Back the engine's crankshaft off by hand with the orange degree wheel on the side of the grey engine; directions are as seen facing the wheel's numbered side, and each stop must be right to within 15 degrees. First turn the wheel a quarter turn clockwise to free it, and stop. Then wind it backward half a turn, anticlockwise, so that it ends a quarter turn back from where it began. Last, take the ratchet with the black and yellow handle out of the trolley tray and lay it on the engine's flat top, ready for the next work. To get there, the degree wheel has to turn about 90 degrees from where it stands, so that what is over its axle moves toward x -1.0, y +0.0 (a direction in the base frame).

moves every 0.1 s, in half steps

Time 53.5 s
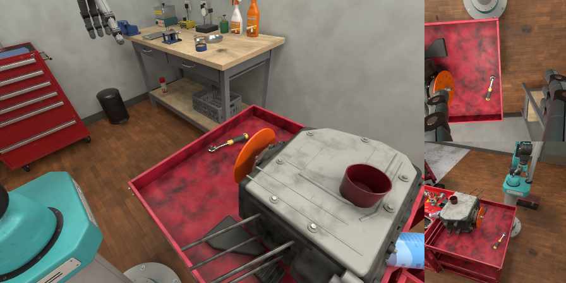C540 R437519375500600500434500575106t500436622i519562623m500562623r481562623

hold
Ri500502499r500502499
Ri500509496r500509496
Ri500512494r500512494
Ri500520488r500520488
hold
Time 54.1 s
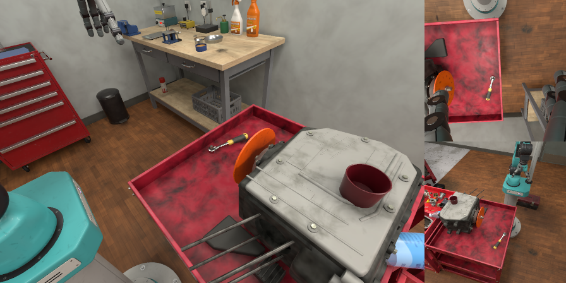C540 R437519375500600500434500575106t500436622i519574618m500562623r481574618

Ri500512491r500512491
Ri500506495r500506495
hold
hold
R512508494501500498500t500504500m500496500
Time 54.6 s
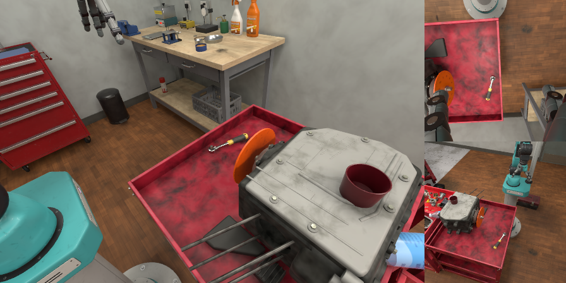C540 R437519375500600500434500575106t500436622i519586609m500562623r481586609

R531520486502500497500t500507500m500493500
R553534478505500494500t500510500m500490500
R569546470507500491500t500511500m500490500
R581554464507500491500t500510499m500489499
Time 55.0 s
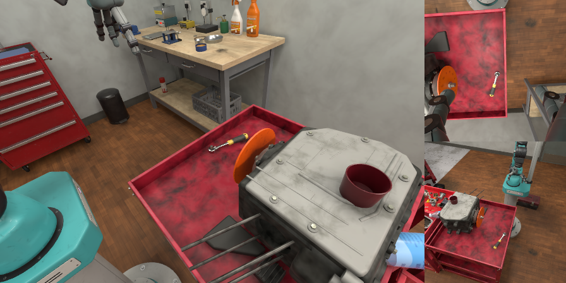C540 R447526371504600503434500575093t500445622i519586609m500552624r481586609

R585556463507500491500t500508499m500489499
R588558462509500489500t500506500m500489500
R586558461510500487500t500506500m500489500
R586558461509500489500t500506500m500489500
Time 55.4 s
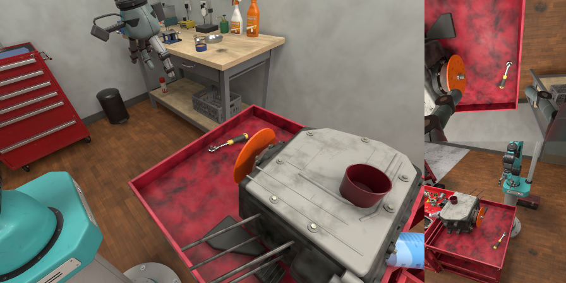C540 R466538363511599510434500575072t500453622i519586609m500540623r481586609

R585558463509500489500t500508500m500488500
R588558462509500489500t500509500m500488500
R587558464509500489500t500509500m500489500
R588558462509500489500t500509500m500495500
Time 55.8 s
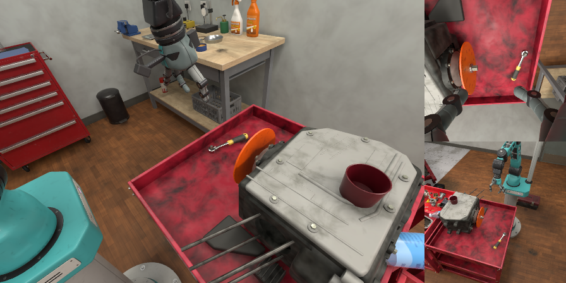C540 R482549356517597516434500575054t500460622i519586609m500528623r481586609

R585558463509500489500t500508500m500496500
R584562464509500489500t500507500
R582566470509500489500t500508500m500498500
R572572480507500491500t500505500
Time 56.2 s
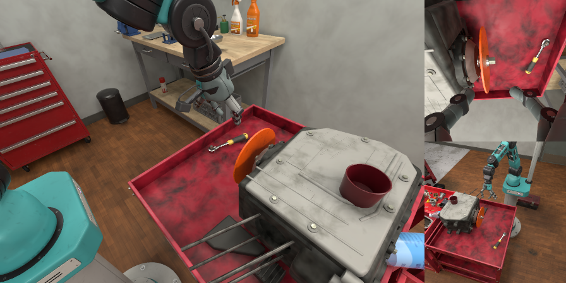C540 R500562349524595522434500575041t500468622i519586609m500524623r481586609

R556576493505500494500t500505500
R540568504t500506499
R527558508500500497500m500492498
R514538508t500502500m500499500
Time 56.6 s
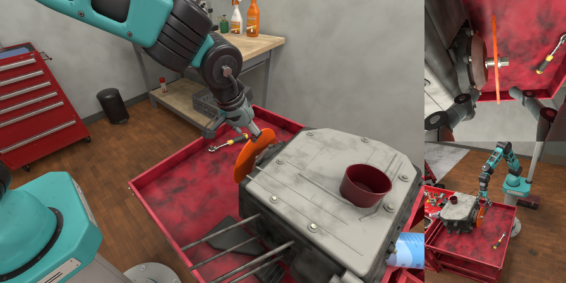C540 R512577348527593525434500575035t500473622i519586609m500523623r481586609

R505516504t500503499m500497499
R502502501t500501500m500503501
hold
Rm500501500
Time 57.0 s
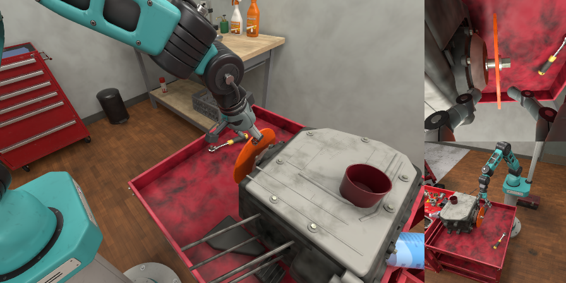C540 R513581349528593525433500575030t500476621i519586609m500521623r481586609

R500506503t500503500m500496500
R504518508t500505500
R506528512m500496500
R509532512t500504500m500496500
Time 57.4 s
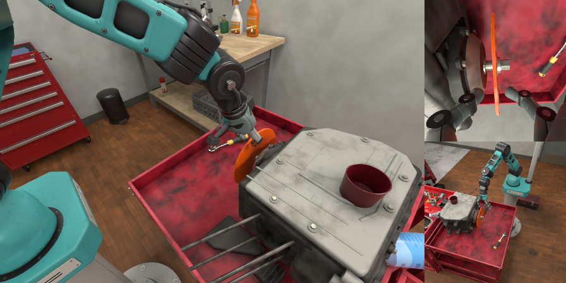C540 R514585351528593525433500575023t500480621i519586609m500517623r481586609

R508528509t500504500m500496500
R508524506t500504500m500496500
R506516505t500504500m500496500
R505512504t500504500m500496500
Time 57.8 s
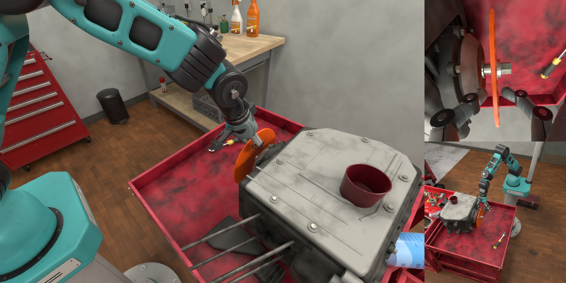C540 R516589352528593525434500575015t500484621i519586609m500513623r481586609

Rt500504500m500496500
R500502500t500504500m500496500
Rt500504500m500496500
Rt500504500m500495500
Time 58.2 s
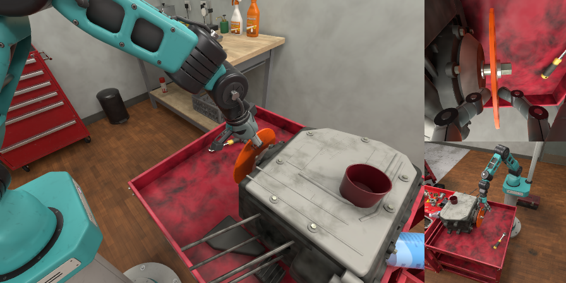C540 R516590352528593525434500575007t500488621i519586609m500509623r481586609

Rt500504500m500495500
Rt500504500m500501500
Rt500504500m500501499
Rt500501500m500497499
Rt500511494i500499501m500479489r500499501
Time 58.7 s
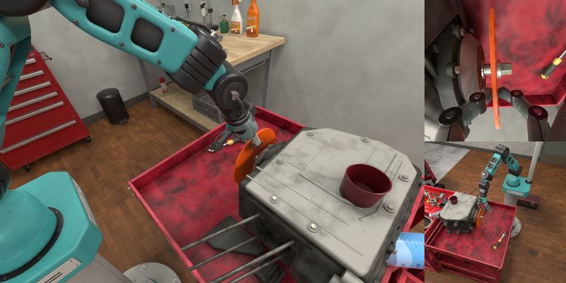C540 R516590352528593525434500575003t500491622i519586609m500508623r481586609

Rt500521487i500496503m500465476r500496503
Rt500527481i500493505m500460466r500493505
R495504493502500497500i500494505r500494505
R484510485505500494500i500495504r500495504
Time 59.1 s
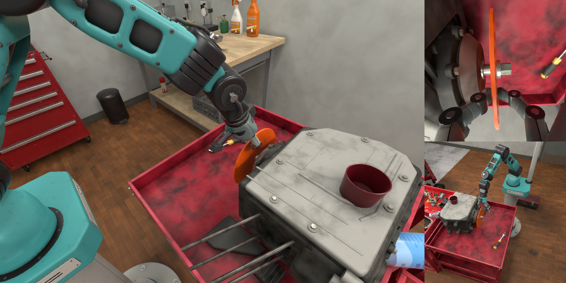C540 R515591352530592526433500575000t500493620i519580613m500506622r481580613

R473524473509500492500i500494504r500494504
R465536467511500489500
R463550466512500484500i500494504r500494504
R468562470514500483500i500494503r500494503
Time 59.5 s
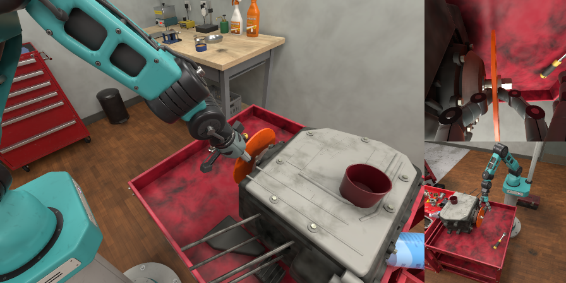C540 R509598346539586534433500575000t500493620i519574618m500506622r481574618

R474570475514500485500
R482574484514500485500t500525483i500495502r500495502
R492572491512500484500i500495502r500495502
R500564497511500486500
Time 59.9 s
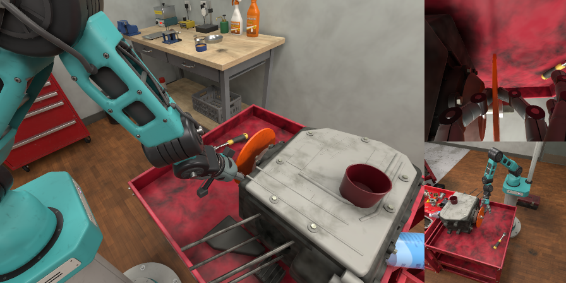C540 R506611344548576543433500575000t500493620i519568620m500506622r481568620

R502552501507500491500
R503542502505500494500
R503528502504500495500
hold
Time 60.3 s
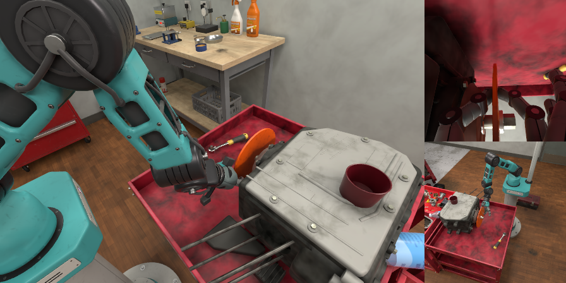C540 R508617345552572546433500575000t500493620i519566621m500506622r481566621

hold
R497508498
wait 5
R495492493495500506500
R492474491491500511500
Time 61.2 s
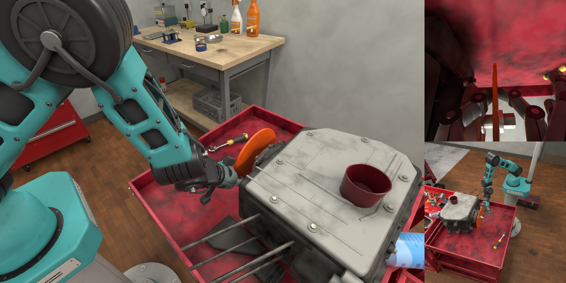C540 R507616345551573545433500574000t500493620i519566621m500506622r481566621

R492450491489502514500
R495434493485502516500
R505426504484500518500
R516426512484500518500
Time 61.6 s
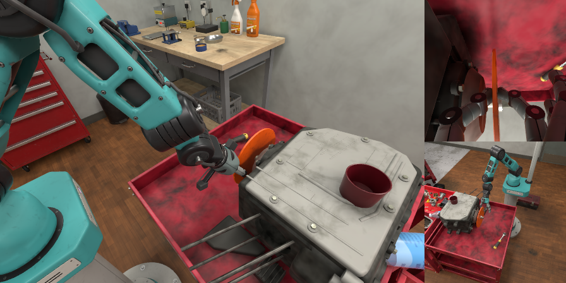C540 R507604345541584537433500574000t500493620i519566621m500506622r481566621

R527426521485502516500
R537432531485502516500
R546442539485500516500i500499501m500461465r500499501
R553454546485500516500
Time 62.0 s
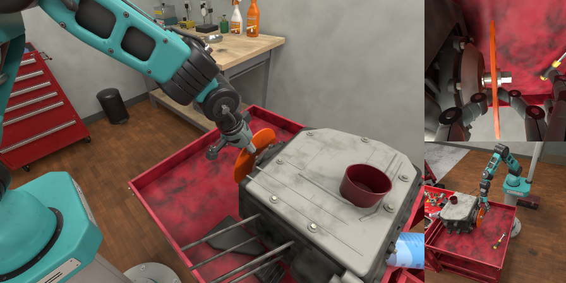C540 R514592351529592526433500574000t500493620i519566621m500506622r481566621

R557470550485502516500
R559482554485500516500
R561498555485500516500
R559512554485500516500
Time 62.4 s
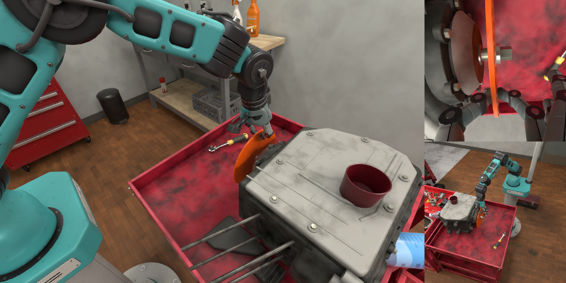C540 R525589361517598515434500575000t500493620i519565622m500506622r481565622

R556528552486500517500
R549540548485500516500
R540546539486500515500
R531546532489500511500
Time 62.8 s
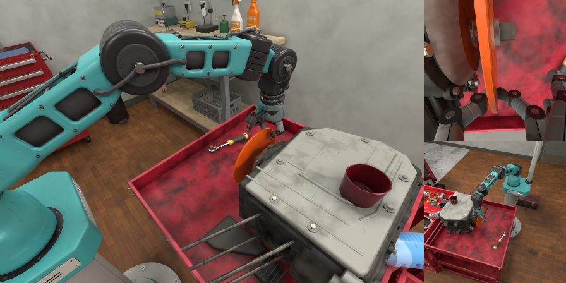C540 R534597368504600504434500575000t500493620i519565622m500505622r481565622

R520542523493500509500
R512534517495500506500
R506522512
hold
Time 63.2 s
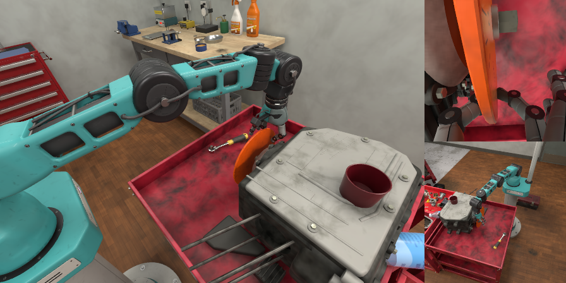C540 R537602370500600500434500575000t500492620i519565622m500505622r481565622

R501506506500498500500
hold
hold
R502504507t500520488m500469477
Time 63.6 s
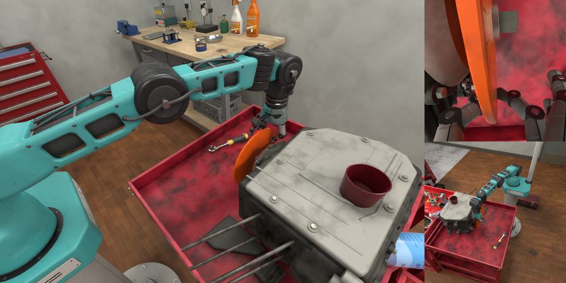C540 R537602370499600500434500575000t500492620i519565622m500505622r481565622

R503504510t500507497m500488494
R506502512502500497500t500499500m500499500
R510498513504500495500m500501500
R513492515506498492500t500500499
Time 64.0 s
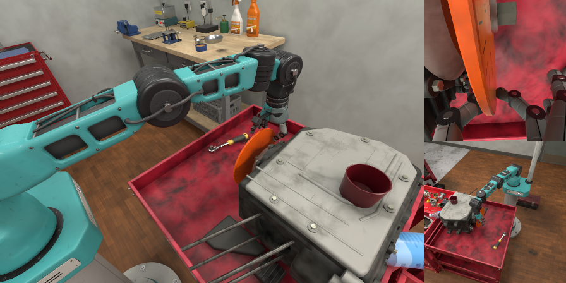C540 R538601372501600501434500575002t500489621i519565622m500506622r481565622

R516486518509498489500m500501500
R517478524512500484500t500499499m500503500
R511480529514502485500t500495499i500507497m500508500r500507497
R485490545508504493500t500489501i500512494m500512501r500512494
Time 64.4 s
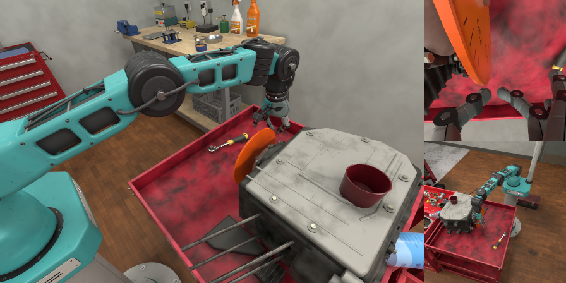C540 R541597378511599510434500575009t500487621i519568621m500510622r481568621

R458506561499510502500t500491501i500512493m500511501r500512493
R442514571496512505500i500509494r500509494
R437518570496514505500i500505496m500504500r500505496
R433524567496514505500i500511491r500511491
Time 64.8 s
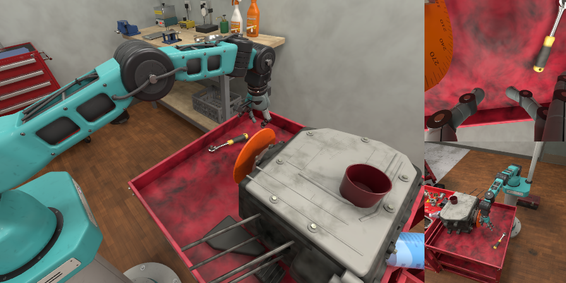C540 R528600392509599506441500581025t500480621i519576617m500519623r481576617

R429530564497514508500
R429534559497514508500t500499500m500501500
R427538554495514506500i500503497r500503497
R426540549496512505500i500501499r500501499
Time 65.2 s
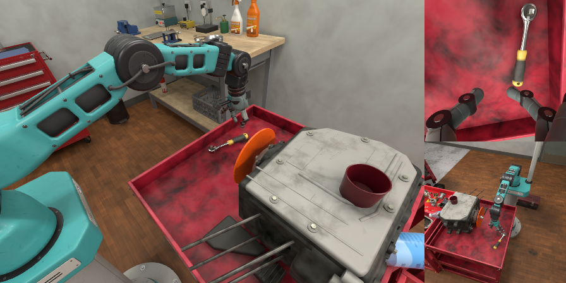C540 R512608405504600503450500587026t500479622i519585610m500520623r481585610

R430542544498512506500i500501499r500501499
R438538538498512506500i500503497r500503497
R447532532496510505500r500503497
R459524526498508503500
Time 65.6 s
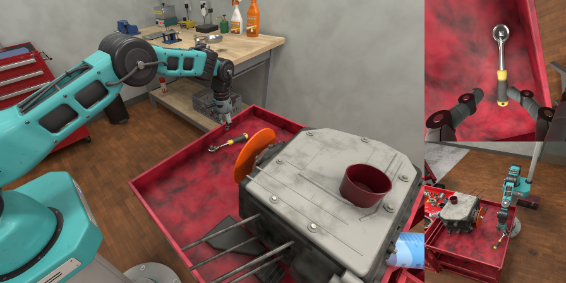C540 R500616412501600500457500590027t500479622i519584610m500520623r481584610

R470518519i500502498r500502498
R484510508500502503500
R493504502
hold
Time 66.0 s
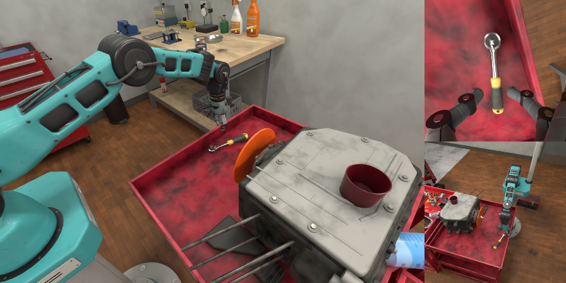C540 R496618414500600500459500591027t500479622i519584611m500520623r481584611

hold
Ri500503497r500503497
Rt500494502i500500499m500506502r500500499
Rt500480505i500492506m500517504r500492506
Rt500466503i500485510m500532503r500485510
Rt500463499i500482510m500534499r500482510
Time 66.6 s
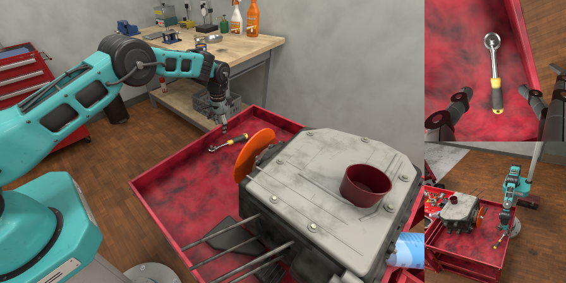C540 R497618414500600500459500591067t500459626i519572619m500541627r481572619

Ri500488506r500488506
Rt500483495i500494502m500516496
Rt500491497i500500499r500500499
Ri500503498r500502498
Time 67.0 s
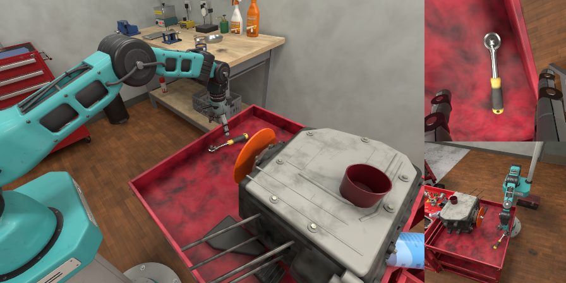C540 R497618414500600500459500591106t500438623i519559626m500561624r481559626

R500502500t500499499i500502497m500499499r500501497
R502514501t500504499i500498497m500495499r500498497
R503530500t500508500i500494498m500491500r500495498
R503548500t500510500i500492498m500490500r500493498
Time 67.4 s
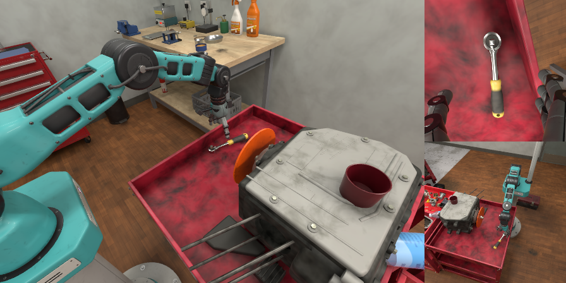C540 R497622414500600500459500591098t500442622i519555624m500555623r481555624

R504558501500498500500t500511500i500492499m500489500r500492499
R504566501t500509499i500491499m500489500r500491499
R504566498t500507499i500490499m500488500r500490499
R503560500501498498500t500506499i500490499m500488500r500489499
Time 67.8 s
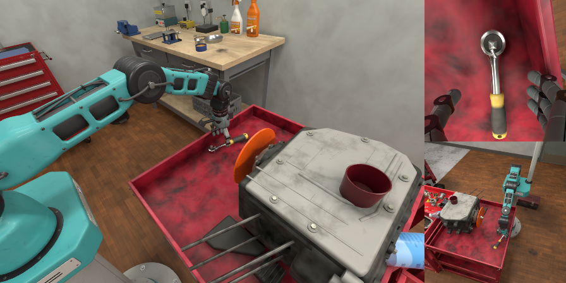C540 R498635414499600500458500591075t500452622i519541623m500542623r481544623

R502550501t500506500i500490500m500488500r500489500
R499538502t500507500i500490500m500488500r500488500
R500526500t500508500i500489500m500488500r500488500
R500514500t500509500i500488500m500489500r500488500
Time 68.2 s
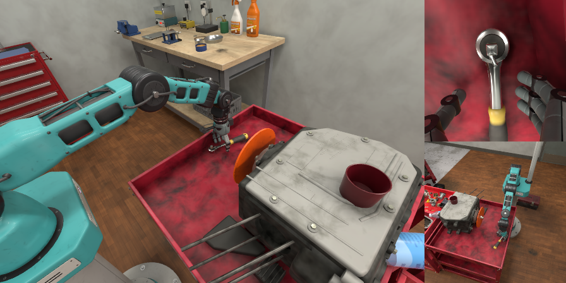C540 R498642414500600501457500590058t500457622i519532623m500530623r481533623

Rt500510500i500493500m500495500r500490500
Rt500510500i500495500m500495500r500495500
Rt500510500i500496500r500496500
Rt500510500
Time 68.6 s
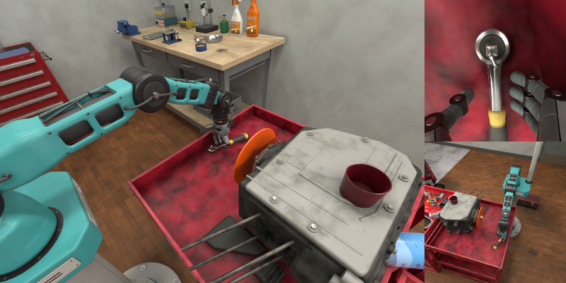C540 R498643414500600500457500590040t500469622i519524623m500523623r481524623

Rt500503500m500497500r500497500
Rt500513496i500492498m500492498r500492498
Rt500502500i500499500m500501500r500499500
R500502500t500503499i500499500m500500499r500499500
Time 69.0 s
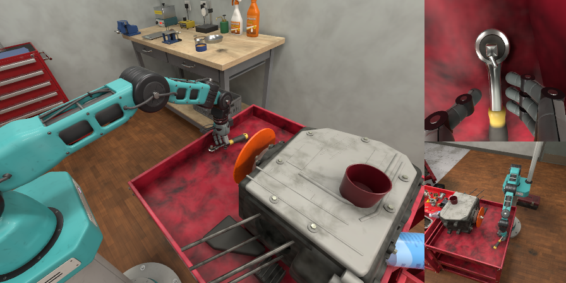C540 R498643414500600500457500590029t500476621i519520622m500519623r481519622

R500506500t500500501i500503501m500504501r500503501
R500508500
R500508500
R500506500
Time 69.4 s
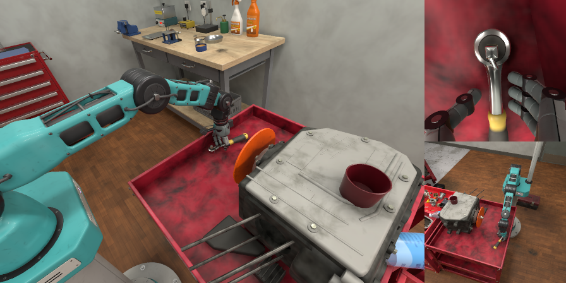C540 R498644414500600500457500590031t500476622i519522623m500522623r481522623

R500506500r500501500
R500500500i500501500
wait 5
Rt500503500i500497500m500497500r500497500
R500500497t500505500i500495500m500495500r500495500
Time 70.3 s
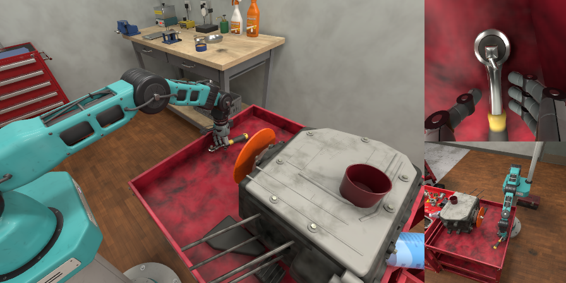C540 R498644414500600500457500590029t500477622i519521623m500521623r481521623

Rm500495500
Rt500505500i500495500m500495500r500495500
Rt500505500i500495500m500495500r500495500
Ri500495500m500495500r500495500
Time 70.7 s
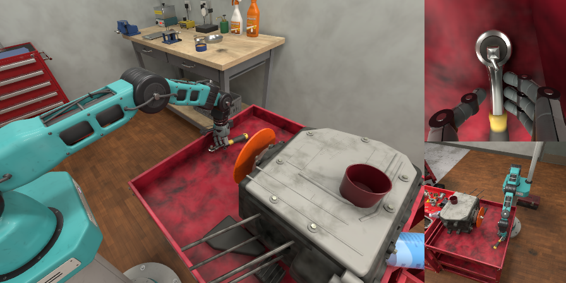C540 R498644414500600500457500590018t500482622i519516623m500516623r481516623

Rt500505500i500495500m500495500r500495500
Rt500505500i500495500m500495500r500495500
Ri500495500m500494500r500495500
Rt500499500i500498500m500499500r500500499
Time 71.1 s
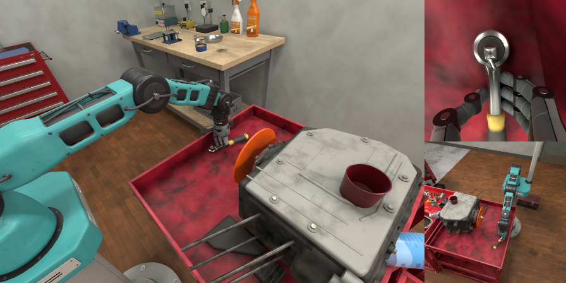C540 R498644414500600500457500590012t500485622i519512624m500512624r481512624

R498500499t500511495i500495497m500494497r500494497
Rt500523488i500489495m500488495r500488495
Rt500531481i500485493m500484492r500484493
Rt500529482
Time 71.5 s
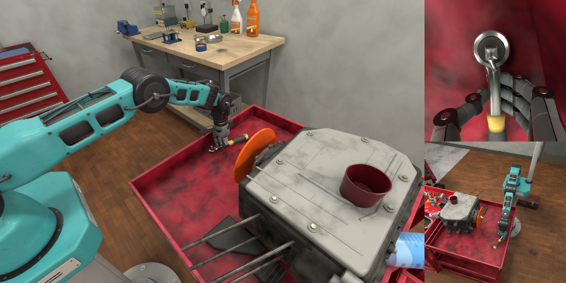C540 R498644413500600500457500590009t500487621i519511623m500511623r481512623

Ri500485493m500484492r500484493
R502498501
R502492501t500527483i500484493
R500486500
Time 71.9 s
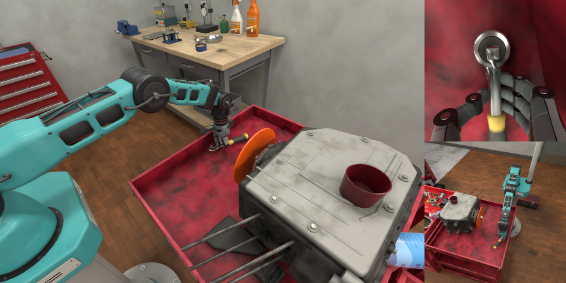C540 R498644414500600500457500590009t500487621i519511623m500511623r481512623

R500472500
R500460500
R500450500
R500446500
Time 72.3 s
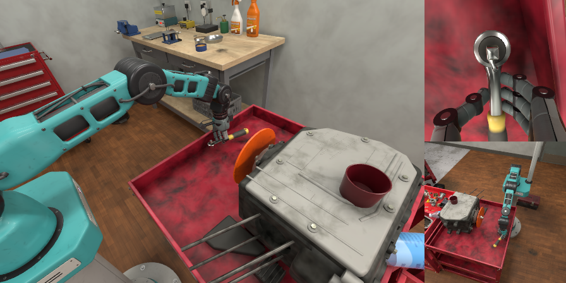C540 R498637414500600501457500590009t500487621i519511623m500511623r481512623

R500452500
R500464500
R499478502
hold
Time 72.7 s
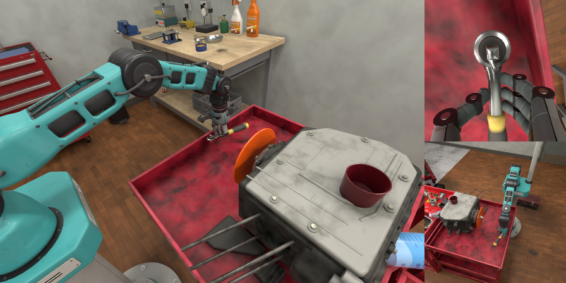C540 R498629414500600500457500590009t500487621i519511623m500511623r481512623

R500498500
hold
R501496498
R501476496
R501450493
R501424488
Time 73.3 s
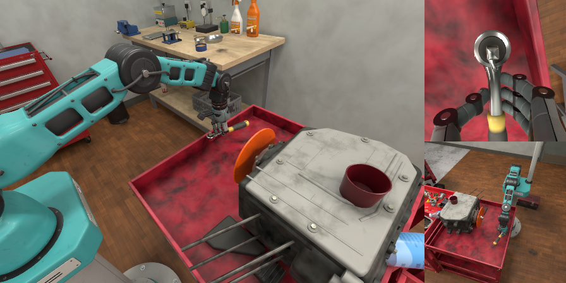C540 R498624413500600500457500590009t500487621i519511623m500511623r481512623

R504408485
R504398482499498502500
R504394482499494502500
R503392480500492500500
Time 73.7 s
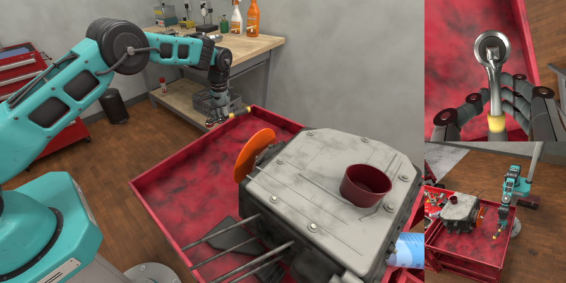C540 R498603409500600500455500590009t500487621i519511623m500511623r481512623

R504394478500492500500
R507396472500494500500
R512400466500494500500
R519408449499494502500
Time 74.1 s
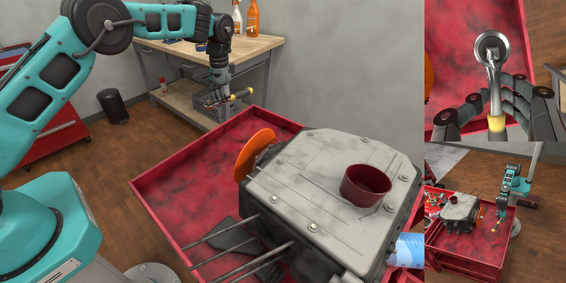C540 R500581403500600501451500587009t500487621i519511623m500511623r481512623

R528420435499492502500
R538438423500492500500
R542460414498494499500
R546480406498494499500
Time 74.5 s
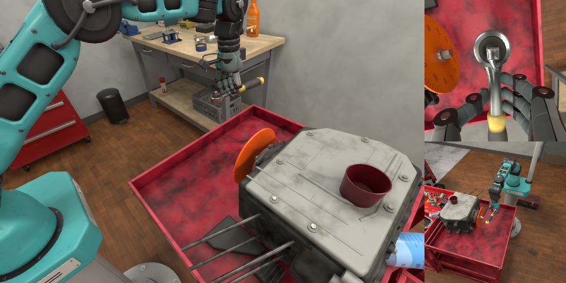C540 R507568387500600500446500584009t500487621i519511623m500511623r481512623

R548490403500492500500
R551498403500492500500
R550502404500494500500
R548504403500494500500
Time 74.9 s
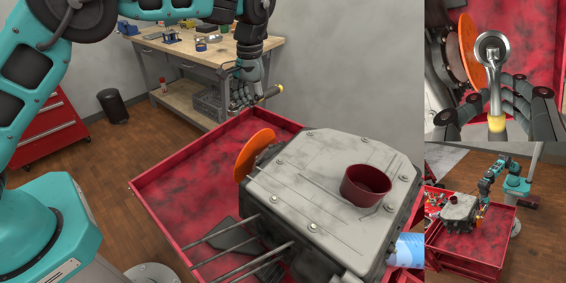C540 R518567367500600500442500581009t500487621i519511623m500511623r481512623

R549504401498492499500
R550502404498492499500
R550504404499494502500
R550504404499494502500
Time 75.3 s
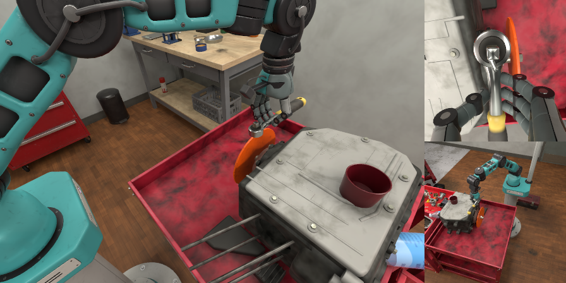C540 R529568346500600500438500578009t500487621i519511623m500511623r481512623

R548506406500494500500
R549516414
R549530424
R543544452
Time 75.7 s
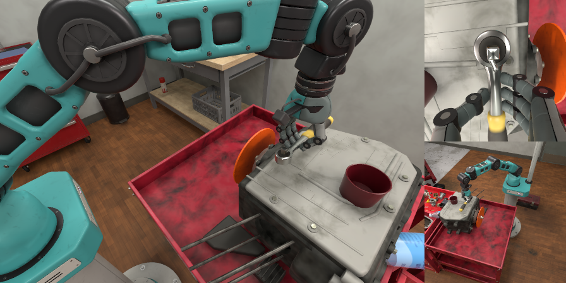C540 R539572327499600500436500576009t500488621i519511623m500511623r481512623

R533552477
R522546497
R514532501
R506516502
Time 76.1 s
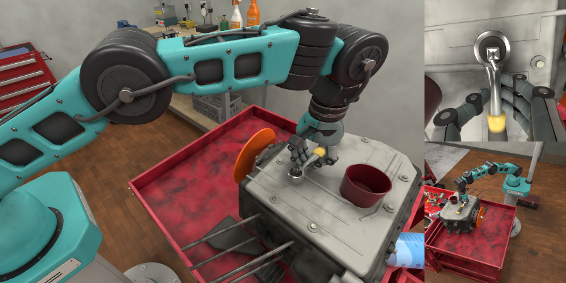C540 R545581325500600500436500576009t500488621i519511623m500511623r481512623

hold
hold
Rt500521489i500487494m500487494r500488495
R502498501t500507497i500496498m500495498r500496498
Rt500499500i500501500m500501500r500501500
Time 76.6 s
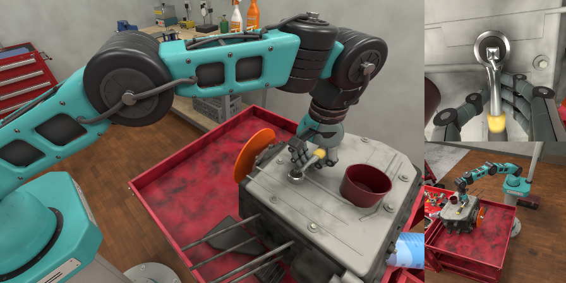C540 R545581325500600500436500577010t500487621i519511623m500512623r481512623

R500498500
R498494499i500501500m500501500r500501500
R497488500t500500499i500501500m500501500r500501500
R494474501t500498500i500503500m500503500r500503500
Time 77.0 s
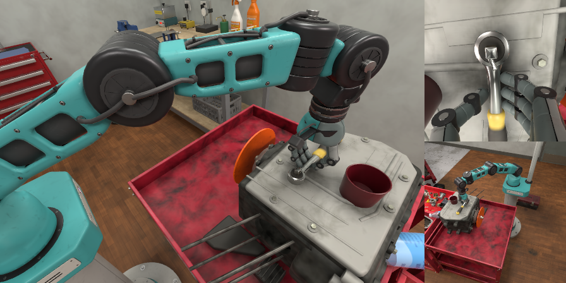C540 R545580325500600500436500577014t500485621i519513623m500513623r481514623

R488460499t500493500i500507500m500507500r500507500
R471442495t500489501i500511500m500511500r500510500
R456432491t500486501i500513500m500512500r500512500
R446426491t500486500i500513500m500513500r500513500
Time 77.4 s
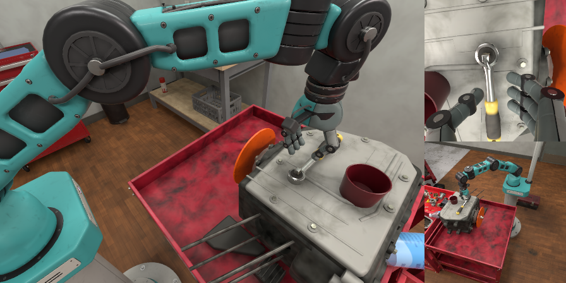C540 R539569324500600500436500577030t500477622i519522623m500522623r481522623

R449434491t500486500i500513500m500513500r500513500
R462448493t500487500i500512500m500512500r500512500
R475466496t500491500
R488482499t500495500
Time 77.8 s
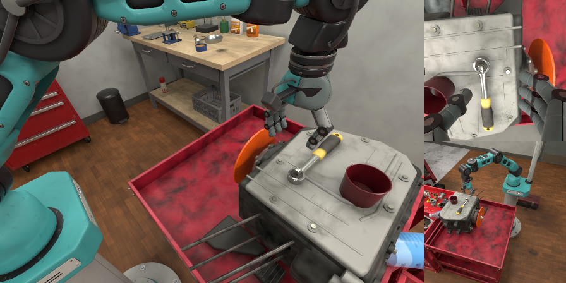C540 R531558322500600500436500577057t500463622i519536623m500536623r481536623

hold
hold
hold
hold
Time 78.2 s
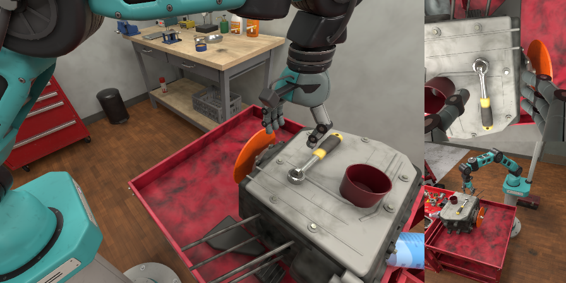C540 R530557322500600500436500577061t500462622i519537623m500537623r481537623

hold
hold
hold
hold
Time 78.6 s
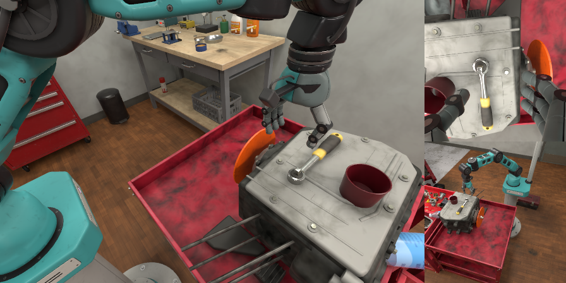C540 R530557322500600500436500577061t500462622i519537623m500537623r481537623

done
